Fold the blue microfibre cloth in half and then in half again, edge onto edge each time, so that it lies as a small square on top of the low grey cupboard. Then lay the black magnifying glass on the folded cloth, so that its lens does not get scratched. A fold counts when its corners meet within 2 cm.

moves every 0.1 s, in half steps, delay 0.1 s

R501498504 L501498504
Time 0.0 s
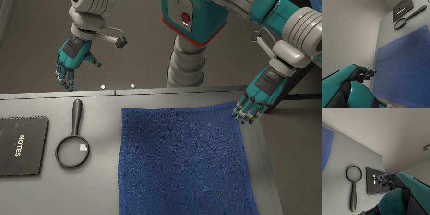C564 R460609320500600500433500426063t510492581i514569582m503570583r492570580l481569568e450585382 L543611306500600500567500574064t510508581i514431582m503430583r492430580l481431568e592608338

R501506504 L501504504e493512493
R500520502e500512498 L500520502e483538484
R498536502e500524498 L498536502e478562479
R498544502e498534498 L500542502e476570479
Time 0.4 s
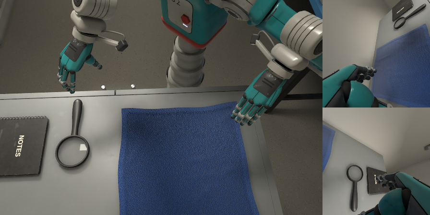C564 R460614320500600500433500426063t510492581i514569582m503570583r492570580l481569568e449587382 L543616306500600500567500574064t510508581i514431582m503430583r492430580l481431568e590616336

R501540504e498534498 L500538502e477564481
R501528506e500524498 L501528504e479550483
R501510506e500508498 Le484528486
hold
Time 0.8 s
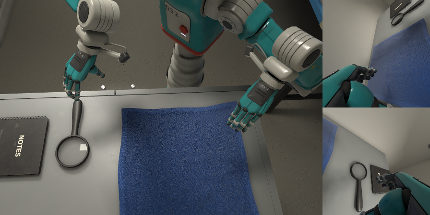C564 R460620320500600500433500426063t510492581i514569582m503570583r492570580l481569568e449592382 L543622306499600500567500574064t510508581i514431582m503430583r492430580l481431568e585627332

hold
hold
R502500502500498500500t500501500i500499500m500499500r500499500l500499500 L501500504500504500500t500499500i500501500m500501500r500501500l500501500
R511506502500490500500t500512501i500488501m500488500r500488500l500491504 L501504508500526500500t500488501i500512501m500512500r500512500l500509504e508500509
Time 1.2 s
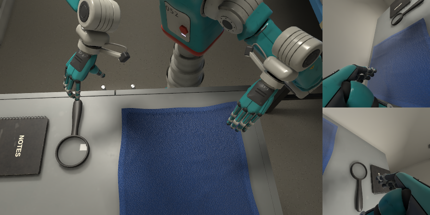C564 R460620320500600500433500426063t510492581i514569582m503570583r492570580l481569568e449592382 L543622306500600500567500574064t510508581i514431582m503430583r492430580l481431568e585627332

R519514503500480500500t500514501i500487501 L502508514500552500500t500486501i500513501r500512500e517496520
R527518502498474500500t500512500i500488500m500488500r500489500l500492503 L503510518500566500500t500488500i500512500m500512500r500511500l500508503e520492521
R531520501500470500500t500502500i500501500m500499500l501495501 L503512518498568500500t500498500i500499500m500501500l501505501e512494514
R531520501500468500500t501515498i500493499m500494499r500494500l500494501 L503512518498568500500t501485498i500507499m500506499r500506500l500506501e503500504
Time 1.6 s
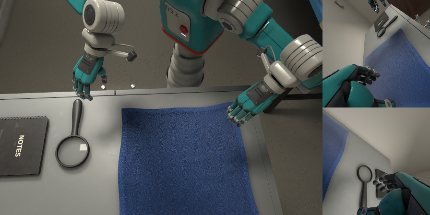C564 R464623320500600500444500417040t510506582i514555583m503557583r492557580l481559572e448593382 L543624308500600501590500545040t510494582i514445583m503443583r492443580l481441572e588627336

R530522499500468500500t500504500i500496500m500495500 L503512518500568500500t500496500i500504500m500505500
R533524501500468500500i500497500l500497500 L501514518500568500500i500503500l500503500
R533528501500468500500i500499500 L501516520500568498500i500501500e503486495
R533532501500470498500 L503520522500568498500e506484497
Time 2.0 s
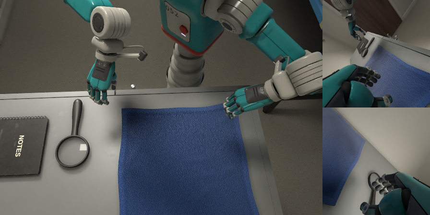C564 R472629319499600500468500405031t510511582i514552583m503552583r492552580l482553572e448597382 L544627312500600500600500491032t510489582i514448583m503448583r492448580l482447572e588626336

R531534501498472498500i500499500 L504522524500568500500i500501500e506482497
R529536501498474500500 L504526526500568500500e506484499
R525536502500478500500 L504530528500568500500e504486497
R520534501500484500500 L505536532500568500500e506484499
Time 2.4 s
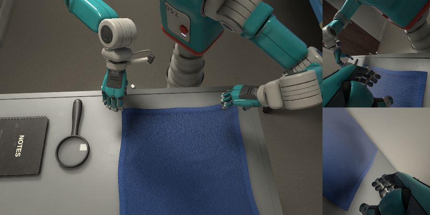C564 R477635319500600500484500401032t510510582i514551583m503552583r492552580l482553572e448601381 L544632315500600500586500450032t510490582i514449583m503448583r492448580l482447572e589624336

R518530501500486500500 L505540534500568500500e504486497
R516526501500488500500 L505542534500568500500e503484495
R512522502500490500500 L505540532500564500500e503480493
R507512503500494500500 L503524522500540500500
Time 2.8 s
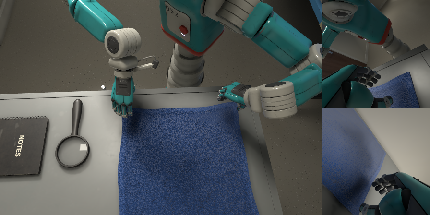C564 R481642319500600500495500400032t510510582i514551583m503552583r492552580l482553572e449605380 L546642322500600500548500412032t510490582i514449583m503448583r492448580l482447572e590620336

hold
R501500504 L501500504
hold
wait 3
R499498506 L499496504
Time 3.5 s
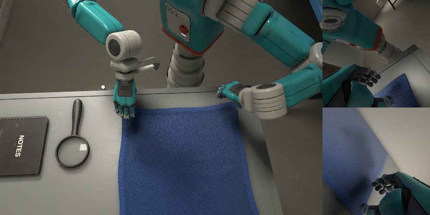C564 R481643319500600500496500400032t510510582i514551583m503552583r492552580l482553572e449606380 L546643323500600500542500409032t510490582i514449583m503448583r492448580l482447572e590620336

hold
hold
R500498502 L501500504
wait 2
R501518504 L500516502500502500500
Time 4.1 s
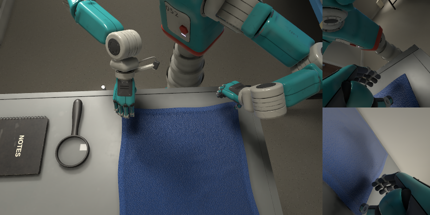C564 R481643319500600500496500400032t510510582i514551583m503552583r492552580l482553572e448605380 L546643324500600500542500409032t510490582i514449583m503448583r492448580l482447572e590620336

R501536504 L502536502
R500544502 L502544502
R500542502 L502542502
R500534502 L500532502
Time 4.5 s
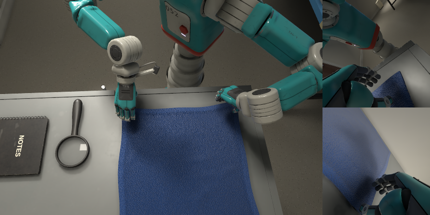C564 R481650319500600500496500400032t510510582i514551583m503552583r492552580l482553572e449610380 L546650323500600500542500409032t510490582i514449583m503448583r492448580l482447572e591622337

R500524502 L500522502
L500512502
R501504504
Li500499500
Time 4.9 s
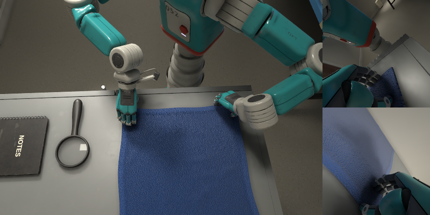C564 R481654319500600500496500400032t510510582i514552583m503552583r492552580l482553572e449612379 L546654323500600500542500409031t510490582i514449583m503449583r492448580l482447572e591622337

R500502502 Lm500499500
Rt500499500
Rt500505500i500494500m500495500r500495500l500495500 Lt500495500i500505500m500505500r500505500l500505500
Lm500504501
Ri500494500m500495500r500495500l500495500 Li500505500m500504501r500505500l500505500
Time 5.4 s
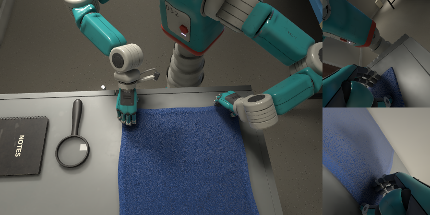C564 R481654319500600500496500400028t510512582i514550583m503550583r492550580l482551572e449612379 L546654323500600500542500409029t510489582i514450583m503450582r492450580l482449572e591622337

Rt500505500i500494500m500495500r500495500l500495500 Lt500495500i500506500m500505500r500505500l500505500
Rt500505500i500494500m500495500r500495500l500495500 Lt500495500i500506500m500505500r500505500l500505500
Rt500505500i500493500m500495500r500494500l500495500 Lt500495500i500506500m500505500r500505500l500505500
Rt500505499i500493499m500495500r500494500l500495500 Lt500494500i500506500m500505501r500505500l500505500
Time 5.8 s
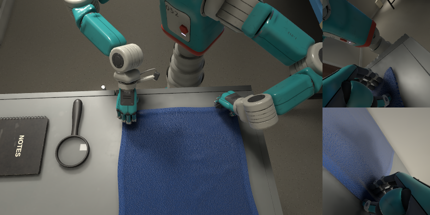C564 R481654319500600500496500400017t510517582i514544583m503544583r492544581l482545572e449612379 L546654323500600500542500409020t510486582i514457583m503456582r492456580l482456572e591622337

Rt500505499i500493499m500495500r500494500l500495500 Lt500494500i500506500m500505501r500505500l500505500
Rt499505500i500493500m500495500r500494500l500495500 Lt500493500i500507500m500505500r500505500l500505500
Rm500496500r500494500l500495500 Lt501493499i500507499m500506499r500506500l500505500
Rt499504500i500493499m500495500r500494500l500495500 Lt501492499i500507498m500506499r500506500l500505500
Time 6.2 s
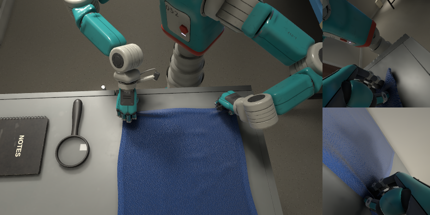C564 R481654319500600500496500400006t511521582i514537584m503538583r492537581l481538572e449612379 L546654323500600500542500409009t509482583i514464584m503462583r492462581l481462572e591622337

Rt499506499i500492497m500495500r500494499l500495500 Lt501492499i500507498m500505500r500506500l501505500
Rt499507500m500495500r500494499l501495500 Lt501497499m500504500r500506500l501505500
Rt499503499i500497499m500494500l501496500 Lm500505500r500505499l501504500
Ri499499500m500494500l501497500 Li499504499m500505500
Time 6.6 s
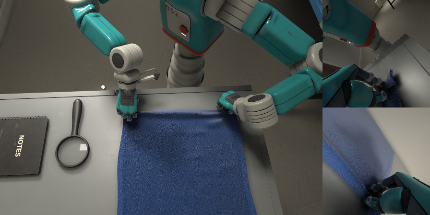C564 R481654319500600500496500400003t510521584i515534583m503534584r491530580l482532572e449612379 L546654323500600500542500409004t509481583i515467583m502467583r491470581l482468572e591622337

Rt500511497i499497499m500497498 Lt501495499m500501500
Rt501518494i499494497m500497497 Lt502488497i499506498m500501499
Rt502524492i499491496m501496497 Lt502482494i499509496m501502498
Rt502524491i499490496m501495497 Lt503479493i498510496m501503498
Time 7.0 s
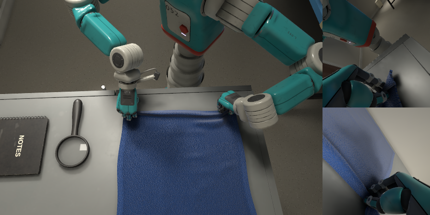C564 R481654319500600500496500400001t510522583i514534583m502533583r491529580l482530572e449612379 L546654323500600500542500409004t509482582i514468583m502468583r491471580l482469572e591622337

Li499510495
R498500502 L501498504
R500492502t501524491m500493497 L501492504t503479493m500504498
R501480504 L501480504i497511495
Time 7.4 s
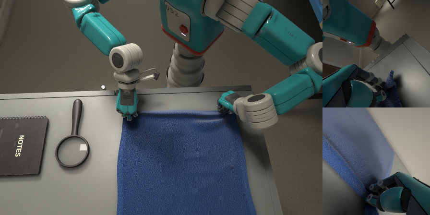C564 R481653319500600500496500400000t511524583i518533583m502533583r491529580l482530572e449612379 L546654323500600500542500409002t509479582i515468583m503468583r491470581l482469572e591622337

R499466504 L501464504
R499454504t501523491i495490496 L501454504m500506497
R501446504 L501446504t503480492
R501456504 L501456504
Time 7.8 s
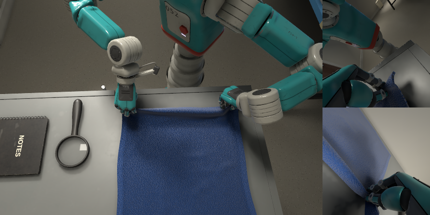C564 R481646319500600500496500400000t509526583i514534583m501533584r491529580l482530572e449608380 L546646323500600500542500409001t509479583i515469582m504468583r491470581l482469572e591621337

R499476504i500487494m502492496 L501476504
hold
hold
Ri498487494
R500496502t502522491 L503498504
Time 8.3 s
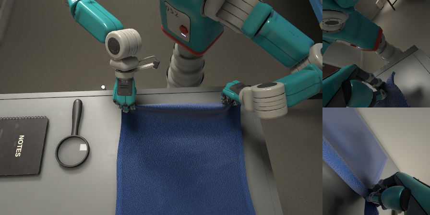C564 R481642319500600500496500400000t510526583i515535583m501534584r491529580l482530572e448605380 L546642323500600500542500409001t509479583i515469582m504468583r491470581l482469572e590620335

R499470506 L501470506
R500434512 L498434512
R499410518 L499410518
R500402522 L500402522
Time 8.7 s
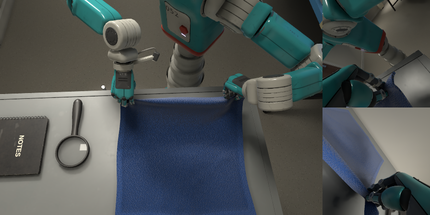C564 R481631320500600500496500400000t510526583i515535583m501534584r491529580l482530572e448599381 L546631325500600500542500409001t509479583i515469582m504468583r491470581l482469572e589618333

R500402522 L500402522
R498406523 L500406522e490446475
R499420520e505476505 L499420518e494444485
R499440516e509472505 L498440514e494456491
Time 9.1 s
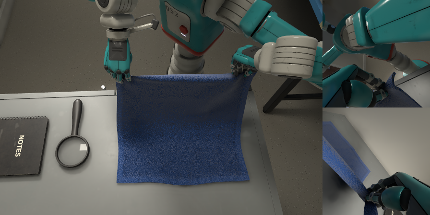C564 R481613324500600500496500400000t510526583i515535583m501534584r491528580l482530572e448591383 L546613328500600500541500409001t509479583i515469582m504468583r491470581l482469572e587611329

R499484508 L499484508e500484502
R500528500 L500528502
R501564492 L501562494
R500580486 L502580486
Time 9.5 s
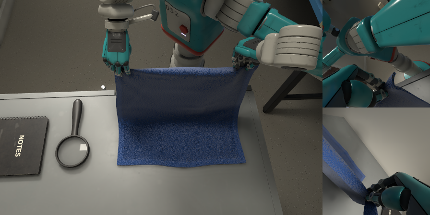C564 R481613325500600500496500400000t510526583i515535583m501534584r491528580l482530572e449589384 L545613329500600500542500409001t509479583i515469582m504468583r491470581l482469572e588606329

R502584475498500500500 L504584473e509530517
R502582463496500499500 L504580463e503518506
R503578453494500499500 L503576453e498508498
R502574451494500501500 L504574449498500500500e490504489
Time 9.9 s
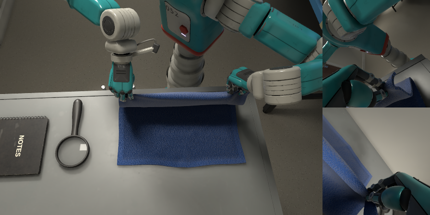C564 R481632316500600498496498400000t510526583i515535583m501534584r491528580l482530572e450600379 L546632321500600501542500409001t509479583i515469582m504468583r491470581l482469572e590612332

R503566453494500501500 L505566453
R502558461 L504558461
R502536477496500501500 L502536475
R501514492
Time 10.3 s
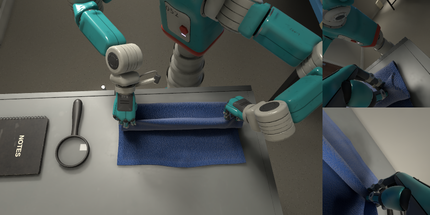C564 R482644308500600496496496400000t510526583i515535583m501534584r491528580l482530572e454606374 L546644312500600500541500409001t509479583i515469582m504468583r491470581l482469572e589612331

L500500502
L501498504
hold
R498500498500502500500 L500500498
R495504483498504500500 L494504485500502500500
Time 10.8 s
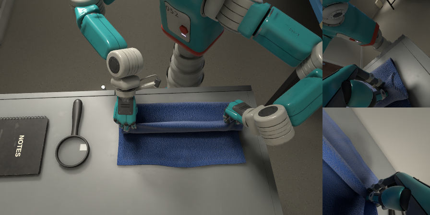C564 R482645307500600495496495400000t510526583i515535583m501534584r491528580l482530572e455608374 L547645312500600500542500409001t509479583i515469582m504468583r491470581l482469572e588612330

R493508467496504501500 L490508475500504500500
R492510461496506501500 L489510469500506500500
R492510463496506501500 L491510469500506500500
R491510467 L492508473500506500500
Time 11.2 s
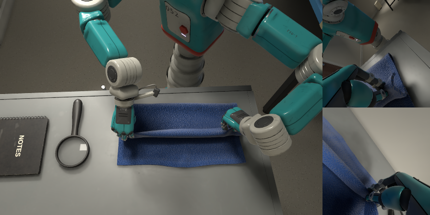C564 R480647300499600493492493401000t510526583i515535583m501534584r491528580l482530572e461609369 L545647306500600500539500408001t509479583i515469582m504468583r491470581l482469572e583608325

R492506475498504500500 L493506483
R496502488 L497502492
hold
hold
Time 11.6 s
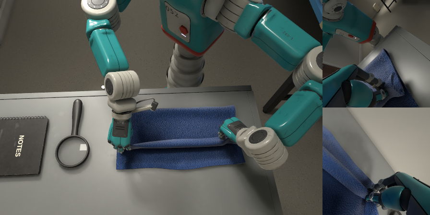C564 R479648295499600492490492401000t510526583i515535583m501534584r491528580l482530572e465610367 L543648302500600500537500407001t509479583i515469582m504468583r491470581l482469572e581606322

hold
hold
R500498512
R501498520 L501498506
R501498518
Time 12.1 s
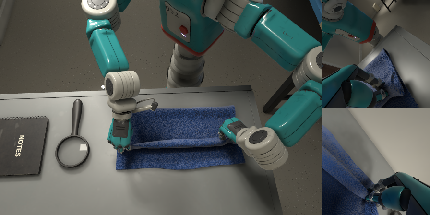C564 R479648295499600492490492401000t510526583i515535583m501534584r491528580l482530572e464610367 L544648302500600500537500407001t509479583i515469582m504468583r491470581l482469572e581606322

hold
hold
hold
Rt501519493i498490496m502494497r500502501l499502501 Lt502483493i498508496m499503498r500499500l499498501
Rt500503498i499502500m501505499r498513502l497510502 Lt501495498i500495501m499492501r498490501l497489502
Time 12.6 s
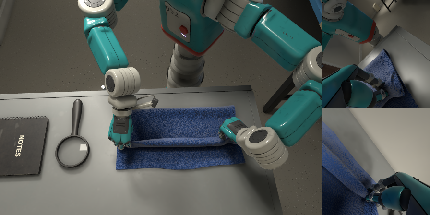C564 R479648297499600492490492401000t510526583i516535583m501534584r491529580l482531573e462610368 L544648302500600500537500407001t509479583i515468582m503468583r491470581l482469573e581606323

Rt500485499i500516500m501518499r498524501l498522501 Lt501510500i500481502m499481501r499480501l498481501
Rt500479499i498520500m500521499r500522500l500522500 Lt501515500i499478500m500479500r501476500l501476499
Rt500478498i498519498m502517499r502516498l501517499 Lt500516500i499481499m500484499r502484499l501485499
Rt500489499i498510499r502508498l502508498 Li499491499r502492498l501490498
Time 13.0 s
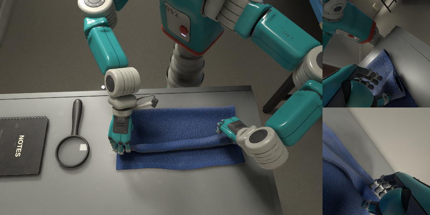C564 R479648297499600492490492401030t510512583i515551584m501552583r490551581l480551574e462610368 L544648302500600500537500407029t510489583i514450584m503449584r490448582l481449574e581606323

Ri499503499m501503499r501504499l502504499 Lt500503499i500497499l501496499
Rm500501500l501504499 Lt500501500
hold
Ll500499499
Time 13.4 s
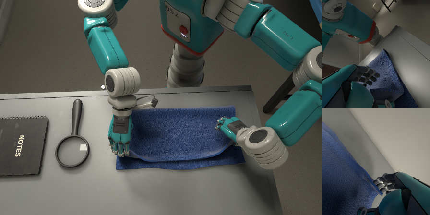C564 R479648297499600492490492401042t510505582i514557583m503557583r492557580l482558572e462610368 L544648302500600500537500407040t510494582i514444582m503444583r492444580l482442572e581606323

R500482502 L500484500
R500452498 L499460494
R493430505498502498500 L501444492500490500500
R479428522498506500500 L505446495500472500500l500499499
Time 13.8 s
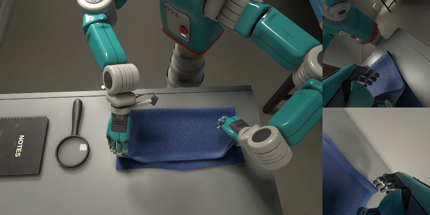C564 R479640296499600491489491401042t510505582i514557583m503557583r492557580l482558572e462606368 L544642300500600500539500408041t510494582i514444582m503444583r492444580l482444573e581605322

R464440540500512500500 L510458500498458500500
R450458557500516500500 L511476504498448500500
R440472566498520500500 L511490506500444500500
R436476569498520500500 L511496508500442500500l499497499
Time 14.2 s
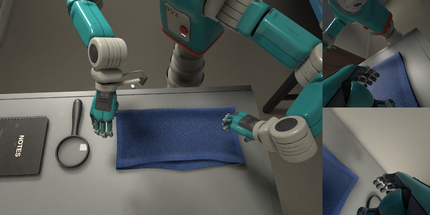C564 R469630306498600491479490403042t510505582i514557583m503557583r492557580l482558572e451600377 L546636300500600500568500427041t510494582i514444582m503444583r492444580l483445573e586609327

R438476569500520500500 L511500508500442500500l499498499
R440476568500520500500 L511502508500442500500l499497499
R440476568500520500500 L511504508500444500500
R438476569500520500500 L511506508500444500500
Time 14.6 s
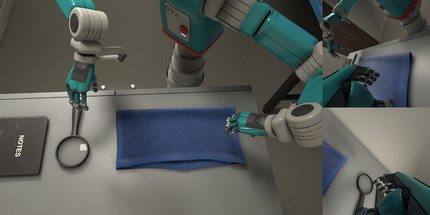C564 R456626320497600491465490407042t510505582i514557583m503557583r492557580l482558572e442598390 L548637301500600500592500461041t510494582i514444582m503444583r492444580l482445573e590616334

R442478566500518500500 L509512509500444500500
R447480559498516500500 L505524507500444500500
R462486543498512500500 L503524504500456500500
R483492521 L500512502500478500500
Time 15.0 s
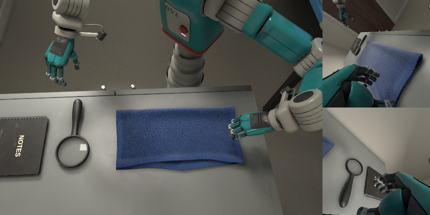C564 R446622331496599490455489411042t510505582i514557583m503557583r492557580l482558572e438597400 L549640302500600500600500495041t510494582i514444582m503444583r492444580l482444573e593621340

L500502502
hold
L501498504498500500500
hold
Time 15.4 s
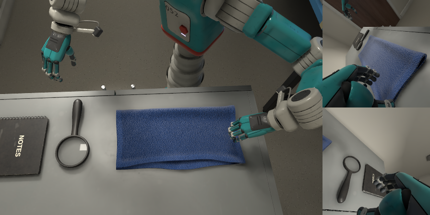C564 R445621332495599490454489412042t510505582i514557583m503557583r492557580l482558572e438597402 L549641302500600500600500501041t510494582i514444582m503444583r492444580l482444573e593623342

hold
L496520503500498502500
L493540505501496506500
L493548505500496510500
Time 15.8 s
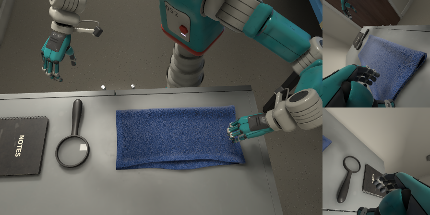C564 R445621332495599490454489412042t510505582i514557583m503557583r492557580l482558572e438596402 L549644302499600500600501502041t510494582i514444582m503444583r492444580l482444573e593623343

L493544505500496510500
L495536505499496508500
L495526505
L496514503498498502500
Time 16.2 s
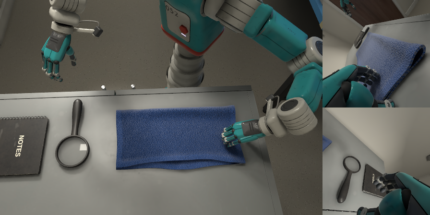C564 R445621332495599490454489412042t510505582i514557583m503557583r492557580l482558572e438597402 L547653303492600500600508505041t510494582i514444582m503444583r492444580l482444573e593628347

hold
hold
Lt500495500i500506500m500505500r500505500l500501499
Ll500501499
Lt500495500r500505500l500501499
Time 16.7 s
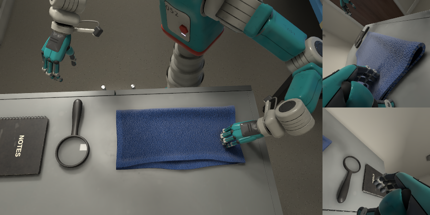C564 R445621332495599490454489412042t510505582i514557583m503557583r492557580l482558572e438597402 L547654303491600499599509505039t510494582i514446582m503445582r492445580l482445573e593628347

Lt500495500i500505500m500505500r500505500l499499499
R501498504 Lr500505500l499498499
Lt500496500i500504500m500504500r500505500l499498498
Lt500495500i500505500m500504500r500505500l499493498
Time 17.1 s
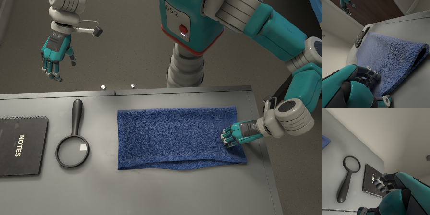C564 R444621332496599490454489412042t510505582i514557583m503557583r492557580l482558572e438596402 L547654303491600499599509505027t510487582i514451583m503451582r492452580l482448574e593628347

Lm500504500r500505500
Lt500495499i500504500m500504500r500505500
Lt500495500i500505500m500504501r500505500
L503502504m500504501r500505500
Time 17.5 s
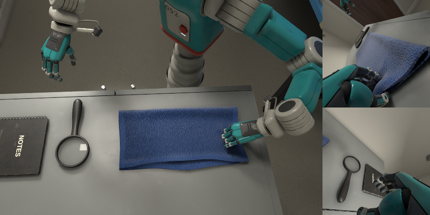C564 R444621332496599490454489412042t510505582i514557583m503557583r492557580l482558572e438596402 L547654303491600499599509505020t510483582i514454583m503454582r492457580l481441572e593628347

Lt500496500i500505500m500505500r500505500
Lt500495500i500506500m500506500r500505500
L502502502t500494500i500506500r500505500
Lt500494500i500507500m500506500r500506500
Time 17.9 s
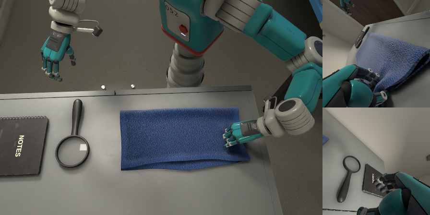C564 R444621332496599490454489412042t510505582i514557583m503557583r492557580l482558572e438596402 L547654303491600499599509505012t510480583i514458583m503458583r492463581l481441572e593628347

Lt500492499i500508499m500506499r500506500
Lt500490499i500510498m500507499r500507499
Lt501495499i499505499m500507499
Lt501493498i499506498m500504499r501503499
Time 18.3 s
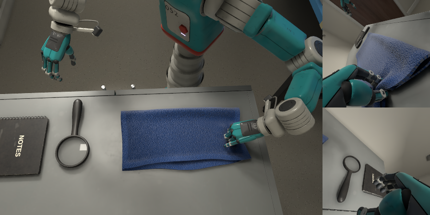C564 R444621332496599490454489412042t510505582i514557583m503557583r492557580l482558572e438597402 L547653303491600499599509505009t509479584i515461584m502461584r491468581l481441572e593628347

Lt502485496i499509497m500504498l500502500
Lt503478493i499512496m501505497
Lt503475491i499514495m501506497
L502504502l500502500
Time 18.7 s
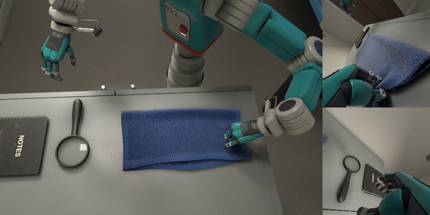C564 R444621332496599490454489412042t510505582i514557583m503557583r492557580l482558572e438597402 L547653303491600499599509505006t509478584i514462584m502462584r491470581l482443572e593628347

L500498502
L498490502l500502500
L496474503t503477491i495512495m500508497r501503499l500502500
L494460503
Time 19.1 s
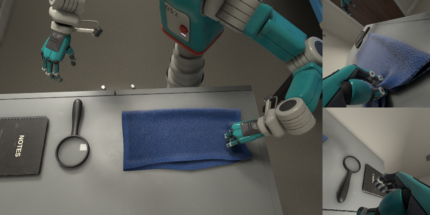C564 R444621332496599490454489412042t510505582i514557583m503557583r492557580l482558572e438597402 L546652303492600499600509505003t509476583i518464584m503462584r491469581l482445572e593627346

L492450503t503477491l500502500
L492448503i497514495l500502500
L496464503l500502500
Ll500502500
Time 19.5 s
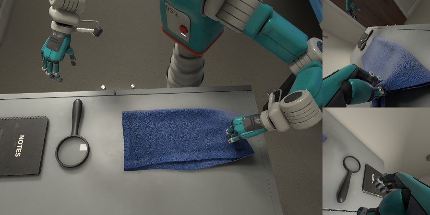C564 R444621332495599490454489412042t510505582i514557583m503557583r492557580l482558572e438596402 L545642303492600499600508505003t509475583i517464584m503462584r492469582l481448572e593625343

L501496504t503477491
Ll500502500
Lt502476491
Lt502475490i494512495m500509496l501502500
hold
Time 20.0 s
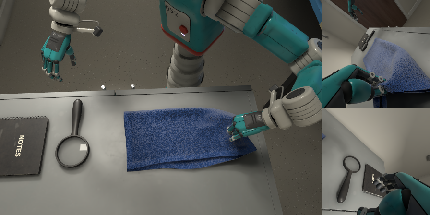C564 R444621332495599490454489412042t510505582i514557583m503557583r492557580l482558572e438596402 L545642303492600499600508505002t510476584i519465583m503463584r492469582l481450572e593625343

hold
Li498515494l500501500
hold
hold
Ll500501500
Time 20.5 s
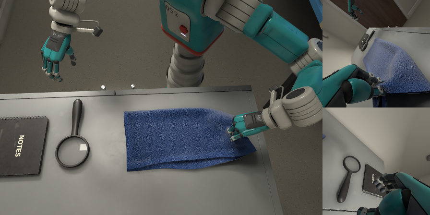C564 R444621332495599490454489412042t510505582i514557583m503557583r492557580l482558572e438596402 L545642303492600499600508505002t508475583i514464584m501463584r492469581l482452572e593625343

hold
Ll500501500
L494492503
L478472502501494496500
L462452500501488492500
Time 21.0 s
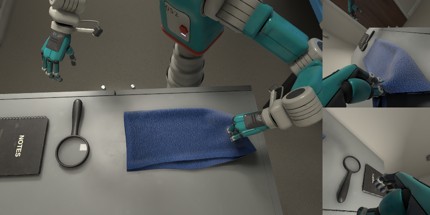C564 R445621332495599490454489412042t510505582i514557583m503557583r492557580l482558572e438596402 L544641303492600499600508506002t508475583i514464584m501463584r492469581l482453572e592624342

L445440499500484490500l500501500
L435440498501484492500
L423452498501490494500
L415470497501494496500
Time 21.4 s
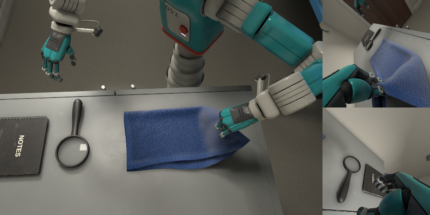C564 R444621332495599490454489412042t510505582i514557583m503557583r492557580l482558572e438597402 L534630302498600500599502515002t507475583i514464584m501463584r492469581l482454572e590617334

L411488498l500501500
L411506498
L415524497
L418538497l500501500
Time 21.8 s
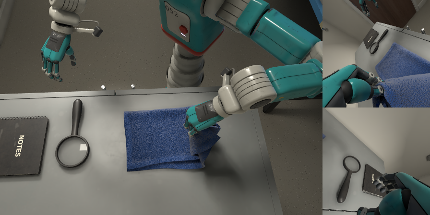C564 R444621332495599490454489412042t510505582i514557583m503557583r492557580l482558572e438596402 L516627301501600500598499518002t507475583i514464584m501463584r492469581l482455572e581604323

L423548498
L427552500
L435552500
L443550501
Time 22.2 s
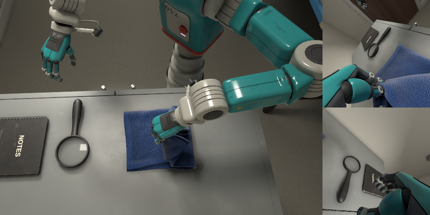C564 R444621332495599490454489412042t510505582i514557583m503557583r492557580l482558572e438596402 L499637299501600500598499518002t507475583i514464584m501463584r492469581l482455572e568596316

L456542501e439486485
L468530501e450484492
hold
L496504503
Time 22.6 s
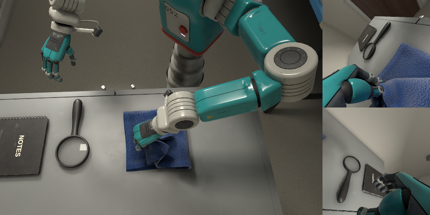C564 R444621332495599490454489412042t510505582i514557583m503557583r492557580l482558572e438596402 L489646299500600500598500518002t507475583i514464584m501463584r492469581l482455572e555593312

hold
hold
hold
L509478503
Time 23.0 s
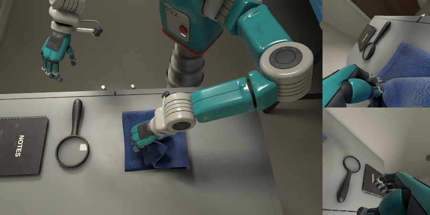C564 R444621332495599490454489412042t510505582i514557583m503557583r492557580l482558572e438596402 L489646299500600500598500518002t507475583i514464584m501463584r492469581l482455572e555593312

L514460502
L518450499
L518448499
L516452499
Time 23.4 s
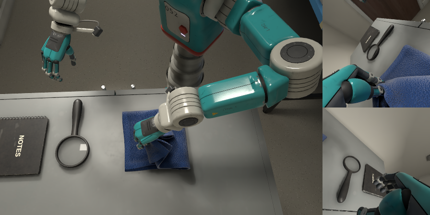C564 R444621332495599490454489412042t510505582i514557583m503557583r492557580l482558572e438596402 L492639298500600500598500518002t507475583i514464584m501463584r492469581l482455572e559591313

L512460500
L498486500
L486514500
L478530502
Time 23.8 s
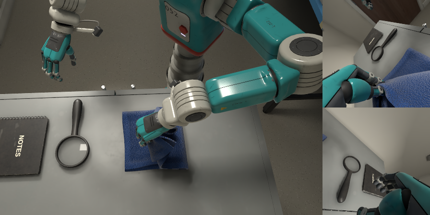C564 R444621332495599490454489412042t510505582i514557583m503557583r492557580l482558572e438596402 L492634297500600500598500518002t507475583i514464584m501463584r492469581l482455572e560590314

L476534502
L480536503
L484536503
L486534502
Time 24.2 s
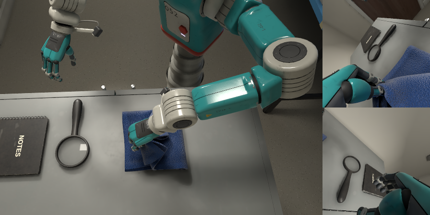C564 R444621332496599490454489412042t510505582i514557583m503557583r492557580l482558572e438596402 L488642297500600500598500518002t507475583i514464584m501463584r492469581l482455572e555591313

L488532502
L494520503
L499506504
hold
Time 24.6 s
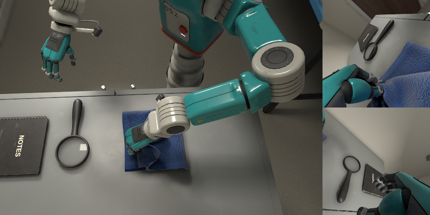C564 R444621332496599490454489412042t510505582i514557583m503557583r492557580l482558572e438596402 L486646297500600500598500518002t507475583i514464584m501463584r492469581l482455572e552592312

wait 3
Ri500501500m500499500
Rt500497500i499504500m500491497r500496499l500499500
Rt500492499i498508499m500478486r500482493l501488500
Rt500489498i497511498m501475474r501471478l504472491
Rt500490498i497509498m502482474r502476468l504470476
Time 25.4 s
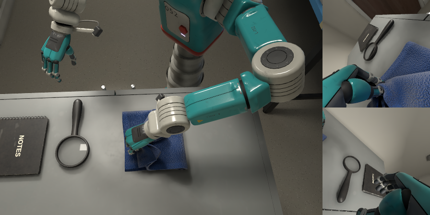C564 R444621332496599490454489412042t510502582i513561582m502546578r492550578l482554573e438596402 L486646297500600500598500518002t507475583i514464584m501463584r492469581l482455572e552592312

Rm501493483r501489472l502482469
Rl501495479
Rm500499496l500500491
Rm500500497
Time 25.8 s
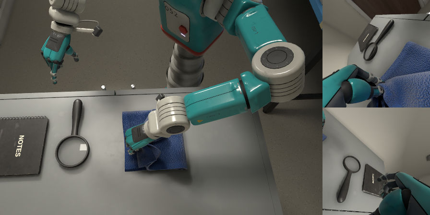C564 R444621332496599490454489412047t510492580i510569580m504529552r493527545l486525543e438596402 L486646297500600500598500518002t507475583i514464584m501463584r492469581l482455572e552592312

Rt500505497i500492495l500501497 Lt504479492i499511495m502505497r499500499l500499500
Rt500512492i500488492 Lt503494498i500499499m502496499r499493500l500495501
Ri500490493 Lt502512499i500485500m501485499r499479500l500490501
Rt499509495i500492496 Lt501519499i499481499m501483499r500477500l500490500
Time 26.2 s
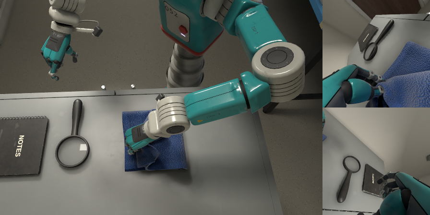C564 R444621332496599490454489412031t510502574i510558574m504529549r493527544l486526539e438596402 L486646297500600500598500518008t509476583i516460584m502458583r490462582l481450573e552592312

Rt500504498i500498499 Lt502521498i498481498m500485499r501483499
Ri500498500 Lt501512499i498491499m500493500r501491499l501496499
Rt501506499i501495499m500500499r500500499l500500499 Lt500504499i499498500m500498500r501497499
Rt500501500i500498500m500500499r501500500l501500500 Ll500499500
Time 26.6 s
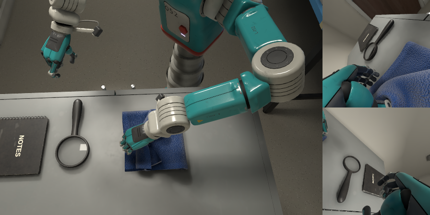C564 R444621332496599490454489412025t510507572i510555573m504529549r493527544l486526539e438596402 L486646297500600500598500518041t510495582i514443582m503444583r491444581l482443572e552592312

Rt500505500i501495499r500500499 Li500501500
Rt500499500i500502500m500500501r500500501l500500501
R501510492502512502500m500500501 L496482503
R500532476506534501500 L490452502
R498552460510552500500 L496426499
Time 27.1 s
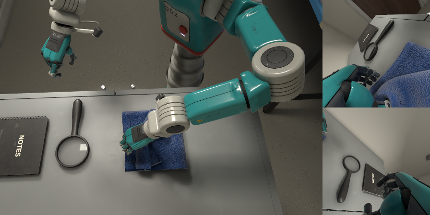C564 R444622331495599491451490413022t510509572i510553572m504529549r493527544l486526539e438596401 L485645297500600500598500518040t510494582i514444583m503444583r492444580l481442572e552592312

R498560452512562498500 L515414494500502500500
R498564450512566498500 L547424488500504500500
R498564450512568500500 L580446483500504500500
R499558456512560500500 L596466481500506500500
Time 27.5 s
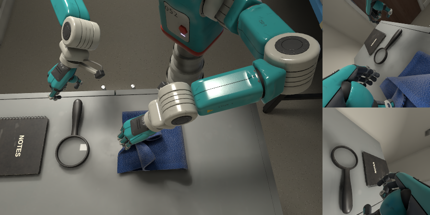C564 R444634321495600502420497440023t510508572i510554572m504529549r493527544l486526540e445600384 L489630295500600500599500517040t510494582i514444583m503444583r492444580l481442572e557588314

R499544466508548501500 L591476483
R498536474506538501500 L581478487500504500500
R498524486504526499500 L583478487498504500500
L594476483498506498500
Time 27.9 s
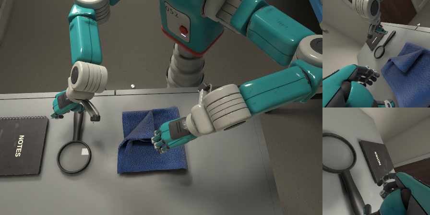C564 R443645313497599511404500473023t510508572i510554572m504529549r493527544l486526540e462606368 L507624291500600500599500513040t510494582i514444583m503444583r492444580l481442572e571593318

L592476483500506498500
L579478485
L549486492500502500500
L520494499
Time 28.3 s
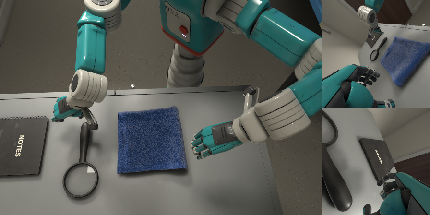C564 R443646312498599512403500478023t510508572i510554572m504529549r493527544l486526540e466607366 L526619287500600500600500510040t510494582i514444583m503444583r492444580l481442572e580600322

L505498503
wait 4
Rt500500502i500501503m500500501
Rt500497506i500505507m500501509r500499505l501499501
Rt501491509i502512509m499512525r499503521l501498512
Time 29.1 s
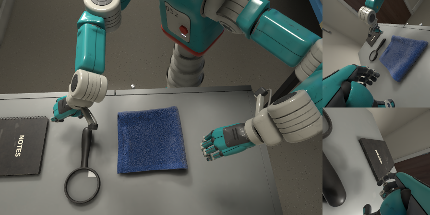C564 R443646312498599512403500478024t510508573i510555574m504529550r493527544l486526540e466607366 L528619286500600500600500509040t510494582i514444583m503444583r492444580l481442572e580601322

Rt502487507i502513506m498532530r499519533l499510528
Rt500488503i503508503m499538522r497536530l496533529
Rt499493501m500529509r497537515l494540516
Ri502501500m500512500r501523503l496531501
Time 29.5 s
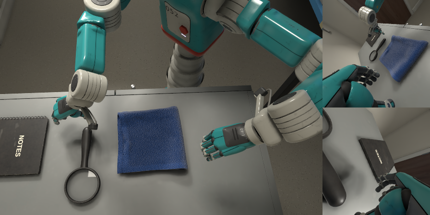C564 R443646312498599512403500478061t511494581i513569582m502561583r491551581l484545572e466607366 L528619286500600500600500509040t510494582i514444583m503444583r492444580l481442572e580601322

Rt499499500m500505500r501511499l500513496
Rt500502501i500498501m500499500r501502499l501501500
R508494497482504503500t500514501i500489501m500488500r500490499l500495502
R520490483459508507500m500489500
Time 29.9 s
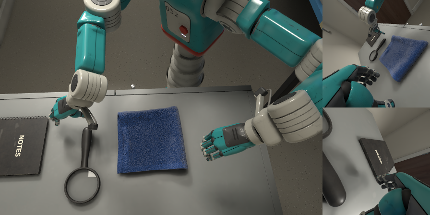C564 R443646311497599511402500478063t510494582i514568583m502567583r492566581l482564570e465607367 L528619286500600500600500509040t510494582i514444583m503444583r492444580l481442572e580601322

R526488474443512509500t500511500i500490500m500489500r500490500
R528488471437512510500t500501499i500494499m500495500l500495501
R529488469439512510500t500502500i500498500m500496500
R527490469440512508500t499500500i500501500m500499500
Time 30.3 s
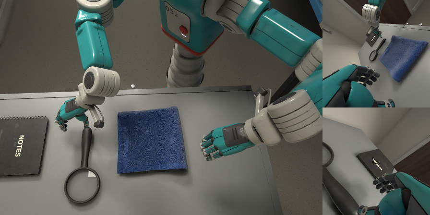C564 R448644304490595471402486489039t510506582i514555583m503555583r492554580l482557572e461607369 L528619286500600500600500509040t510494582i514444583m503444583r492444580l481442572e580601322

R521492480456510505500t500507500i500499500m500498500
R509496494t500500499i500501500m500499500
Rt500506499i500497499m500498499
Rt500499500i500498500m500501500
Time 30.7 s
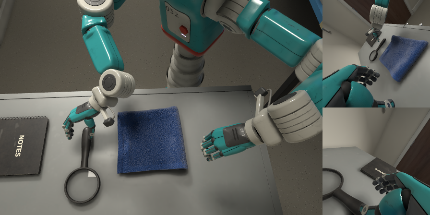C564 R452642299485585450402482498034t510510582i514555583m503553583r492554581l482555573e462609369 L528619286500600500600500509040t510494582i514444583m503444583r492444580l481442572e580601322

Rm500501500
R501498504498500500500
hold
R502518510t500499500
R505544515
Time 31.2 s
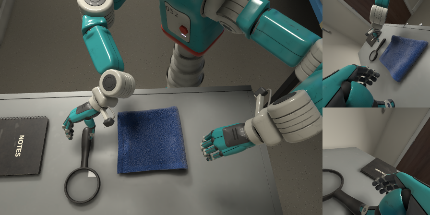C564 R452642299485585449402481498034t510509582i514553583m503553583r492554581l482555573e462609369 L528619286500600500600500509040t510494582i514444583m503444583r492444580l481442572e580601322

R504554514500502500500e508544501
R503546508e514544500
R501530506
hold
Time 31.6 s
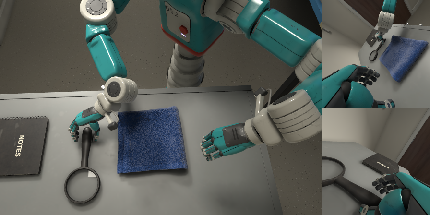C564 R452652301484585450402481499035t510509582i514553583m503553583r492554581l482555573e462616369 L528619286500600500600500509040t510494582i514444583m503444583r492444580l481442572e580601322

hold
hold
Rt499505500i500495500m500495500r500495500l500497500
hold
Ri500494500m500495500r500494500l500497499
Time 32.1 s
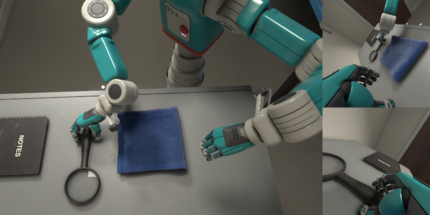C564 R452654301484585450402481499030t510510582i514550583m503551583r492551581l482554573e462617369 L528619286500600500600500509040t510494582i514444583m503444583r492444580l481442572e580601322

Rt500504500i500494500m500495500r500494500l500497500
Rt500504500i500494500m500495500r500494500l500496500
Rt500505500i500497500m500495500r500494500l500495500
Rt500502499i500497499m500499499r500493500l500493500
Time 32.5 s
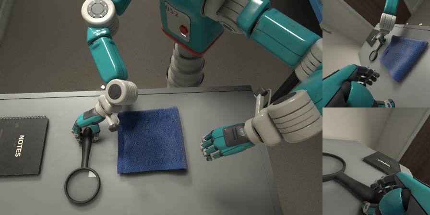C564 R452654301484585450402481499022t510513582i514545583m503546583r492545581l481550572e462617369 L528619286500600500600500509040t510494582i514444583m503444583r492444580l481442572e580601322

R501500504t501508498i500495498m500499499r500495499l500491500
Rt501514497i500493498m500498499r500496499
Rt502517496i500492498m500496499r500496498
R502500510
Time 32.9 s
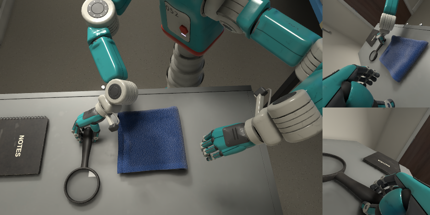C564 R452653301484585450402481499021t510513582i514543583m502545583r492544581l481542573e462617369 L528619286500600500600500509040t510494582i514444583m503444583r492444580l481442572e580601322

R502500526t500516496l501498499
R501500544t499516495i499492498r500498499e467490520
R499500559e458484527
R499500567l501500500
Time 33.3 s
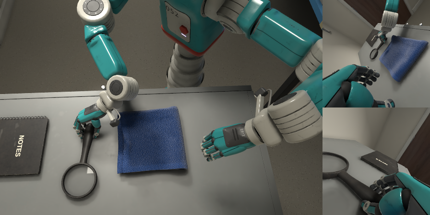C564 R452653306484585449402481499020t511514582i514543583m502544583r491543580l481540572e456615373 L528619286500600500600500509040t510494582i514444583m503444583r492444580l481442572e580601322

R499500571
R501500571e465486534
R501500569t498515496r501499500e471482531
R501500567e474484530
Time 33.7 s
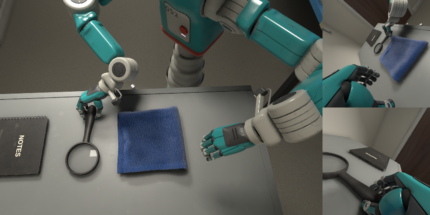C564 R452653319484585449402481499020t511515582i514544583m502545583r491543580l481541572e449613379 L528619286500600500600500509040t510494582i514444583m503444583r492444580l481442572e580601322

R501500559e480484526
R499500547e487486518
R500500526e495492507
hold
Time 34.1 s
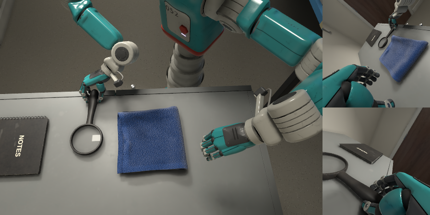C564 R452653331484585449402481499020t510514582i514543583m502545583r492544581l481541572e444609386 L528619286500600500600500509040t510494582i514444583m503444583r492444580l481442572e580601322

R500500502
hold
Rt498514496i500493498
Rt499506499i500497499m500499500r500499500l501500500
Rt500499500i500501500m500501500r500501500l500501500
Rt500497500i500503500m500503500r500503500l500503500
Rt500496500i500504500m500505500r500505500l500504500
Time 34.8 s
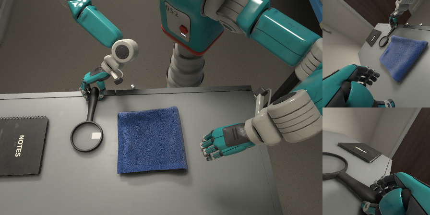C564 R452654331484585450402481499022t510513582i514545583m502546583r492544581l481542572e444608386 L528619286500600500600500509040t510494582i514444583m503444583r492444580l481442572e580601322

Rt500493500i500510500m500507500r500509500l500511500
Rt500496500m500506500l500510500
Ri500505500l500508500
Rt499498500
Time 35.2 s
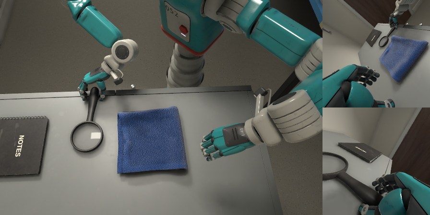C564 R452654331484585450402481499035t511509582i514554583m502553583r492553581l481554572e444609386 L528619286500600500600500509040t510494582i514444583m503444583r492444580l481442572e580601322

R500486502i500499500
R500470502
R501456504t499500500
R501450504t500501500
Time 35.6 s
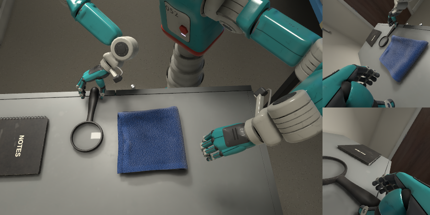C564 R452648331484585450402481499037t510507582i514553583m502554583r492554581l481555573e444606386 L528619286500600500600500509040t510494582i514444583m503444583r492444580l481442572e580601322

R500462502
R500482502t500501500
hold
hold
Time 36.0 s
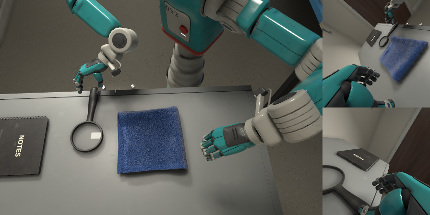C564 R452644331484585450402481499036t510508582i514553583m502553583r492554581l481555573e443603387 L528619286500600500600500509040t510494582i514444583m503444583r492444580l481442572e580601322

hold
Rt500499500i500501500m500499499
Rt500495500i499506499m501490495r500495499l501498500
Rt500490499i497512498m501480485r500483490l503485497
Rt500487498i496514498m501479474r501474475l505473486
Rt500489498i497510498m501486473r501480469l504474472
Rt500493498m501495485r501491475l503488472
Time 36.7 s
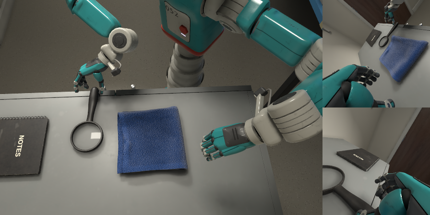C564 R452644331484585450402481499040t510499582i511564582m503534567r492535570l483538569e443603387 L528619286500600500600500509040t510494582i514444583m503444583r492444580l481442572e580601322

Rl501498482
Rm500500497l500501493
R498498502502500500500t500500499i500499499r500500498l500500497
R499500492517502495500t500507496i500490493
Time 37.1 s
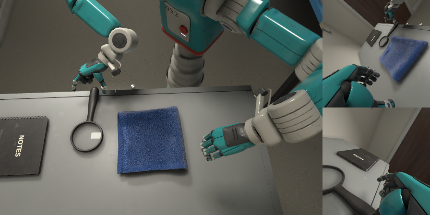C564 R452644331484585450402481499047t510492580i510569580m504529551r493526545l486526541e443603387 L528619286500600500600500509040t510494582i514444583m503444583r492444580l481442572e580601322

R498502476539504490500t500511493i500489493
R500504464554504485500t500511493i500490494
R500506462560504484500t500509496i500498498
R500506464556506485500t500503498i500496499
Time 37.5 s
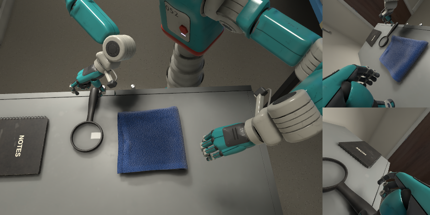C564 R452645326490597477401489497029t510504573i510557573m504529549r493526544l486526539e450601378 L528619286500600500600500509040t510494582i514444583m503444583r492444580l481442572e580601322

R499504466552506486500t500502500i500499500
R500502474542504487500t500504500i500495499m500500499r500500499l500500499e567526451
Rt500501500i500499500m500500499r500501500l501500500
Rt500503499i500495499
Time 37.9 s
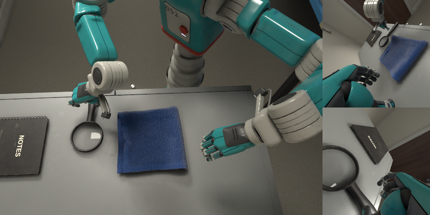C564 R453646320499600509400499498024t510507572i510554573m504529549r493526543l486526539e460603369 L528619286500600500600500509040t510494582i514444583m503444583r492444580l481442572e580601322

R497498507500500500500t500499500i500501500m500500501r500500501l500500501
Rt500499500i500501500m500500501
Rt500499500
R501502504
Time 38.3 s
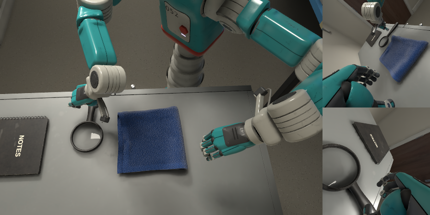C564 R452646320500599512400500498022t510508572i510553572m504529549r493527544l486526540e461604369 L528619286500600500600500509040t510494582i514444583m503444583r492444580l481442572e580601322

R501524504500508500500
R501548506500514500500e520542489
R503554508500514500500
R503544508500510500500
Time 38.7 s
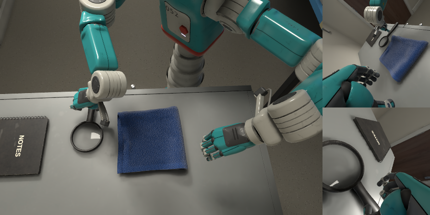C564 R453651320501599512400500503023t510508572i510553572m504529549r493526544l486526540e463608368 L528619286500600500600500509040t510494582i514444583m503444583r492444580l481442572e580601322

R501524506498506502500
R501508506
hold
hold
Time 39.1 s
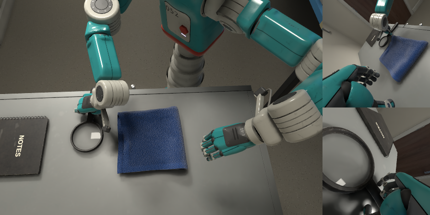C564 R453657320500599512400499508023t510508572i510553572m504529548r493526544l486526540e465612367 L528619286500600500600500509040t510494582i514444583m503444583r492444580l481442572e580601322

Rt501504500i501495500
hold
Ri500495500
Rt500503500i500495500
Rt500503500i500495500
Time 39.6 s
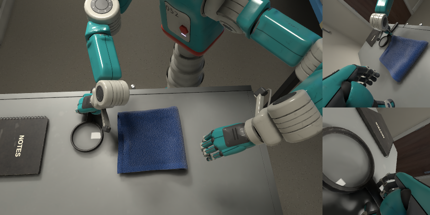C564 R453657320500599512400499508017t511512572i511548573m504529548r493526544l486526540e465612367 L528619286500600500600500509040t510494582i514444583m503444583r492444580l481442572e580601322

Rt500504500i500495500
Rt500504500i500495500
Rt500504500i500501500
Ri500501500
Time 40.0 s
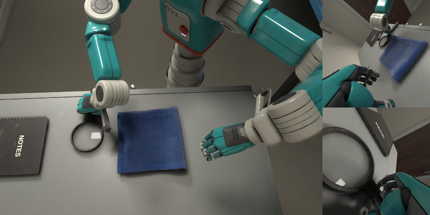C564 R453657320500599512400499508010t511516572i511544573m504529548r493526544l486526540e465612367 L528619286500600500600500509040t510494582i514444583m503444583r492444580l481442572e580601322

Rt501503500
Rt501503500
Rt500503500
Rt500503500
Rt500501499i500496499m500500501r500500499l500500499
Rt501509495i502489495m500500499r500500498l500500498
Rt502516490i504483490m500500498l501500498
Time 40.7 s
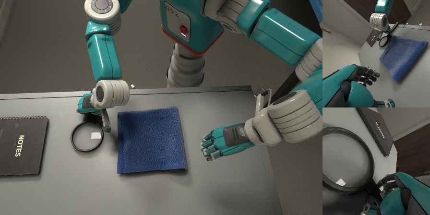C564 R453657320500599512400499508006t511520572i511544573m504529548r493526544l486526539e465612367 L528619286500600500600500509040t510494582i514444583m503444583r492444580l481442572e580601322

R501496506t503518489i504483489m500500498r500500498
R501488506t503519489i504483489m500500498r500500498l501500498
R501478504i504484490m500500498
R501466504r500500498
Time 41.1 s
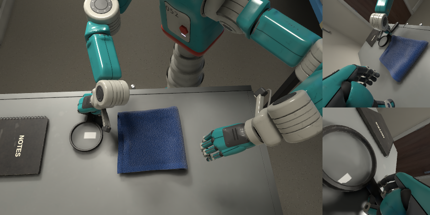C564 R453656320501599512400500508004t512522571i512541572m504530544r493526541l486526537e465611367 L528619286500600500600500509040t510494582i514444583m503444583r492444580l481442572e580601322

R501456506t502517490i503486492m500500498l500500498
R499448506t502518488i503485491r500500498
R501446506t502519487i504485490
R501444506l500501499
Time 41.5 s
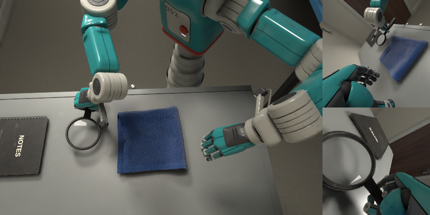C564 R453648320501599512400500508004t512522572i512541572m504530542r494526539l486526535e464607367 L528619286500600500600500509040t510494582i514444583m503444583r492444580l481442572e580601322

R501454506r500501499
R501474504
hold
hold
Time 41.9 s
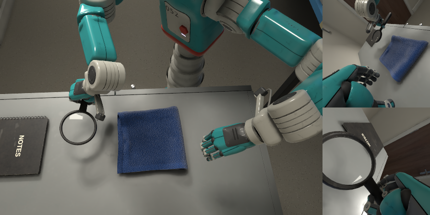C564 R453640320501599512400500508003t512522572i512541572m504530542r494527538l486527534e464602368 L528619286500600500600500509040t510494582i514444583m503444583r492444580l481442572e580601322

hold
hold
hold
R501500508
hold
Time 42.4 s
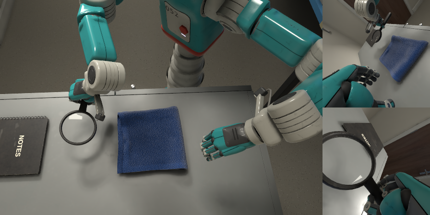C564 R453640320501599512400500508003t512522572i512541572m504530542r494527538l486527534e464602368 L528619286500600500600500509040t510494582i514444583m503444583r492444580l481442572e580601322

hold
hold
R514498498500480498500
R529496489500458498500e496504503
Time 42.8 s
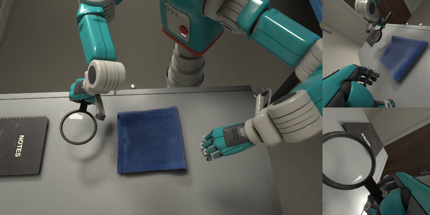C564 R454640320501599512400500503003t513522572i512541572m504530542r494527538l486527534e463602368 L528619286500600500600500509040t510494582i514444583m503444583r492444580l481442572e580601322

R536496486500448500500
R538496486498448500500
R538496486498450500500
R536496486500450500500
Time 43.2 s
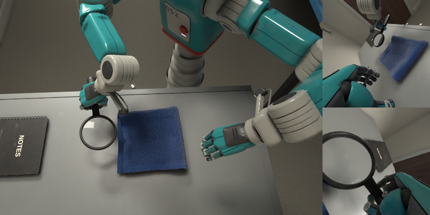C564 R461639316497599511404500471003t513522572i512541572m504530542r494527538l486527534e462602369 L528619286500600500600500509040t510494582i514444583m503444583r492444580l481442572e580601322

R536496486500448500500
R536496486500448500500
R536496486498448500500
R536496486498450500500
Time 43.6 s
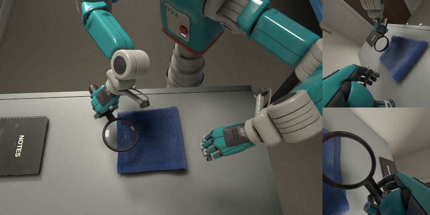C564 R469639312492599509425500434003t513522572i512541572m504530542r494527538l486527534e461601369 L528619286500600500600500509040t510494582i514444583m503444583r492444580l481442572e580601322

R536496486500450498500
R536496486500448498500
R536498486500448500500
R536502486500450500500
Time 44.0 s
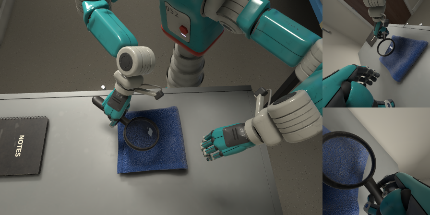C564 R477639308489599506454500411003t513522572i512541572m504530542r494527538l486527534e461601369 L528619286500600500600500509040t510494582i514444583m503444583r492444580l481442572e580601322

R536510484500450500500
R532522487498452498500
R521536495498468498500
R508546501e505540495
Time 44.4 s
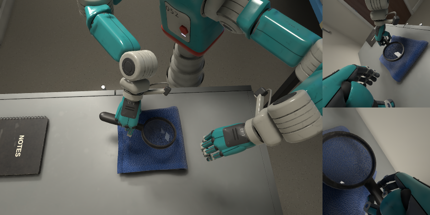C564 R483644305488599502484500401003t513522572i512541572m504530542r494527538l486527534e462604369 L528619286500600500600500509040t510494582i514444583m503444583r492444580l481442572e580601322

R501542504500498500500e506542497
R499530504e506532497
R499520504e506520497
R501516504
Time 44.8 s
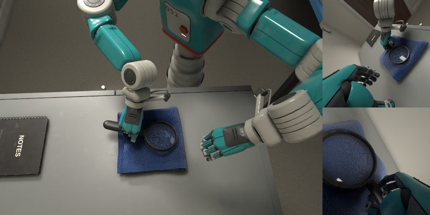C564 R483651305488599502485500401003t513523572i512541572m504530542r494527538l486527534e462611369 L528619286500600500600500509040t510494582i514444583m503444583r492444580l481442572e580601322

hold
Rt501520486i504484491r500501499l500501499
Rt502519487i504483489
hold
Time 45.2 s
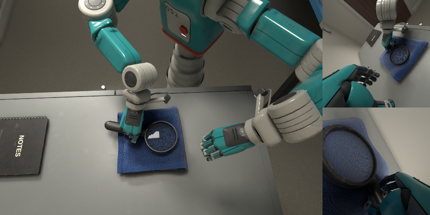C564 R483652305488599502485500401001t513523572i512539572m504530541r494528537l486527534e462612369 L528619286500600500600500509040t510494582i514444583m503444583r492444580l481442572e580601322

Rt502520486i504483487
hold
hold
R500498502t501518487i503486490
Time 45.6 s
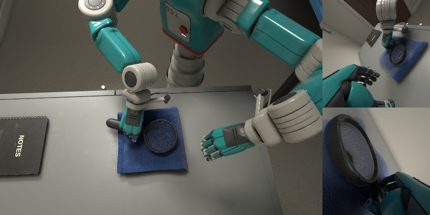C564 R483652305488599502485500401000t514527571i513534570m504530540r494528537l486528533e462612369 L528619286500600500600500509040t510494582i514444583m503444583r492444580l481442572e580601322

Rt501518487
Ri503486488
R499496504t502519486i504485487
Rt502519485i504484486
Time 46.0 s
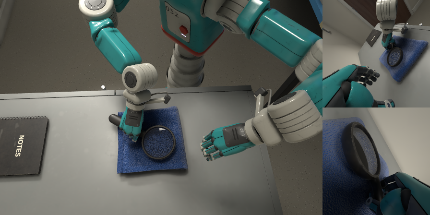C564 R483652304488599502485500401000t514528572i513533572m504530540r494528537l486528533e462612368 L528619286500600500600500509040t510494582i514444583m503444583r492444580l481442572e580601322

hold
Rt502518486i504485487
R501500504t499507495i501495495m500500502r500500501l500500502
Rt497489501i498513500m500499504r500499504l501498503
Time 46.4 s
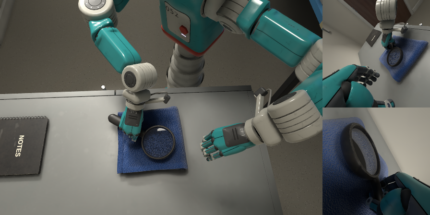C564 R483652304488599502485500401000t514528572i513533572m504530540r494528537l486528533e462612369 L528619286500600500600500509040t510494582i514444583m503444583r492444580l481442572e580601322

R501498504t496477500i497524500m500499506l500499504
Rt495475499i497525500m500498508r500499505l500499502
Rt497480497i498514500m500499507
Rt498487496l500500501
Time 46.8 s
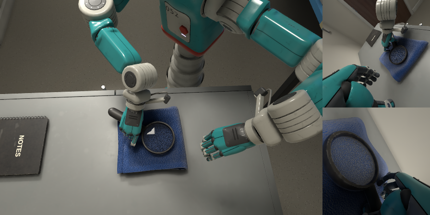C564 R483652304488599502485500401027t510506573i510557573m504529547r494527542l486526537e462612368 L528619286500600500600500509040t510494582i514444583m503444583r492444580l481442572e580601322

Rt500495498m500500501l500500502
R501494504t501504500i500495500
R501478504t502515499i502486497m500500498r500500499l501500500
R499458504t501503500i500501500m500500499
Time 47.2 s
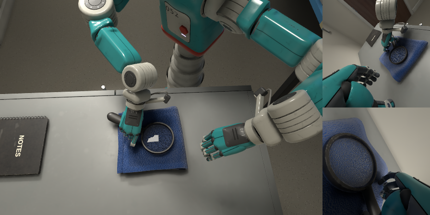C564 R483651304488599502485500401030t509502572i510556573m504528549r494527543l486526539e462611368 L528619286500600500600500509040t510494582i514444583m503444583r492444580l481442572e580601322

R497440507r500500501l500500501
R488428512i499508501m500500501r500500501
R469424523
R453428534
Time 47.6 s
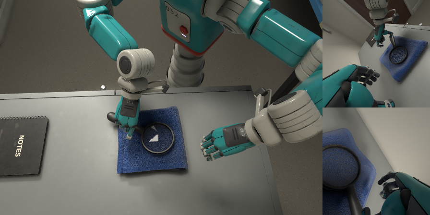C564 R480637306488599501485500401029t510504572i510558573m504528549r494527544l486526539e459603370 L528619286500600500600500509040t510494582i514444583m503444583r492444580l481442572e580601322

R444434541
R446442541
R453450536
R464462528
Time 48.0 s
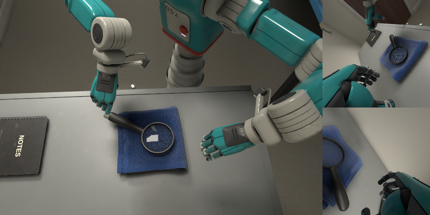C564 R469624314488599501485500401029t510504572i510558573m504528549r494527544l486526540e450597379 L528619286500600500600500509040t510494582i514444583m503444583r492444580l481442572e580601322

R480480515
hold
hold
R501500504
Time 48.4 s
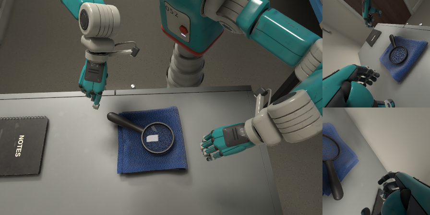C564 R467622315488599502485500401029t510504572i510558573m504528549r494527544l486526540e449596380 L528619286500600500600500509040t510494582i514444583m503444583r492444580l481442572e580601322

hold
hold
hold
hold
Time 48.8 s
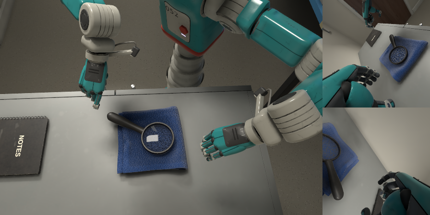C564 R466622315488599502485500401029t510504572i510558573m504528549r494527544l486526540e449596380 L528619286500600500600500509040t510494582i514444583m503444583r492444580l481442572e580601322

hold
hold
hold
hold
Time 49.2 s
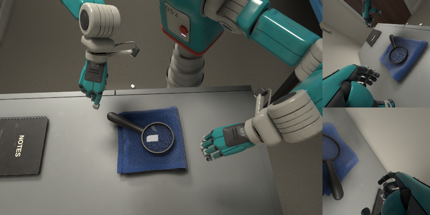C564 R466622315488599502485500401029t510504572i510558573m504528549r494527544l486526540e449596380 L528619286500600500600500509040t510494582i514444583m503444583r492444580l481442572e580601322

done
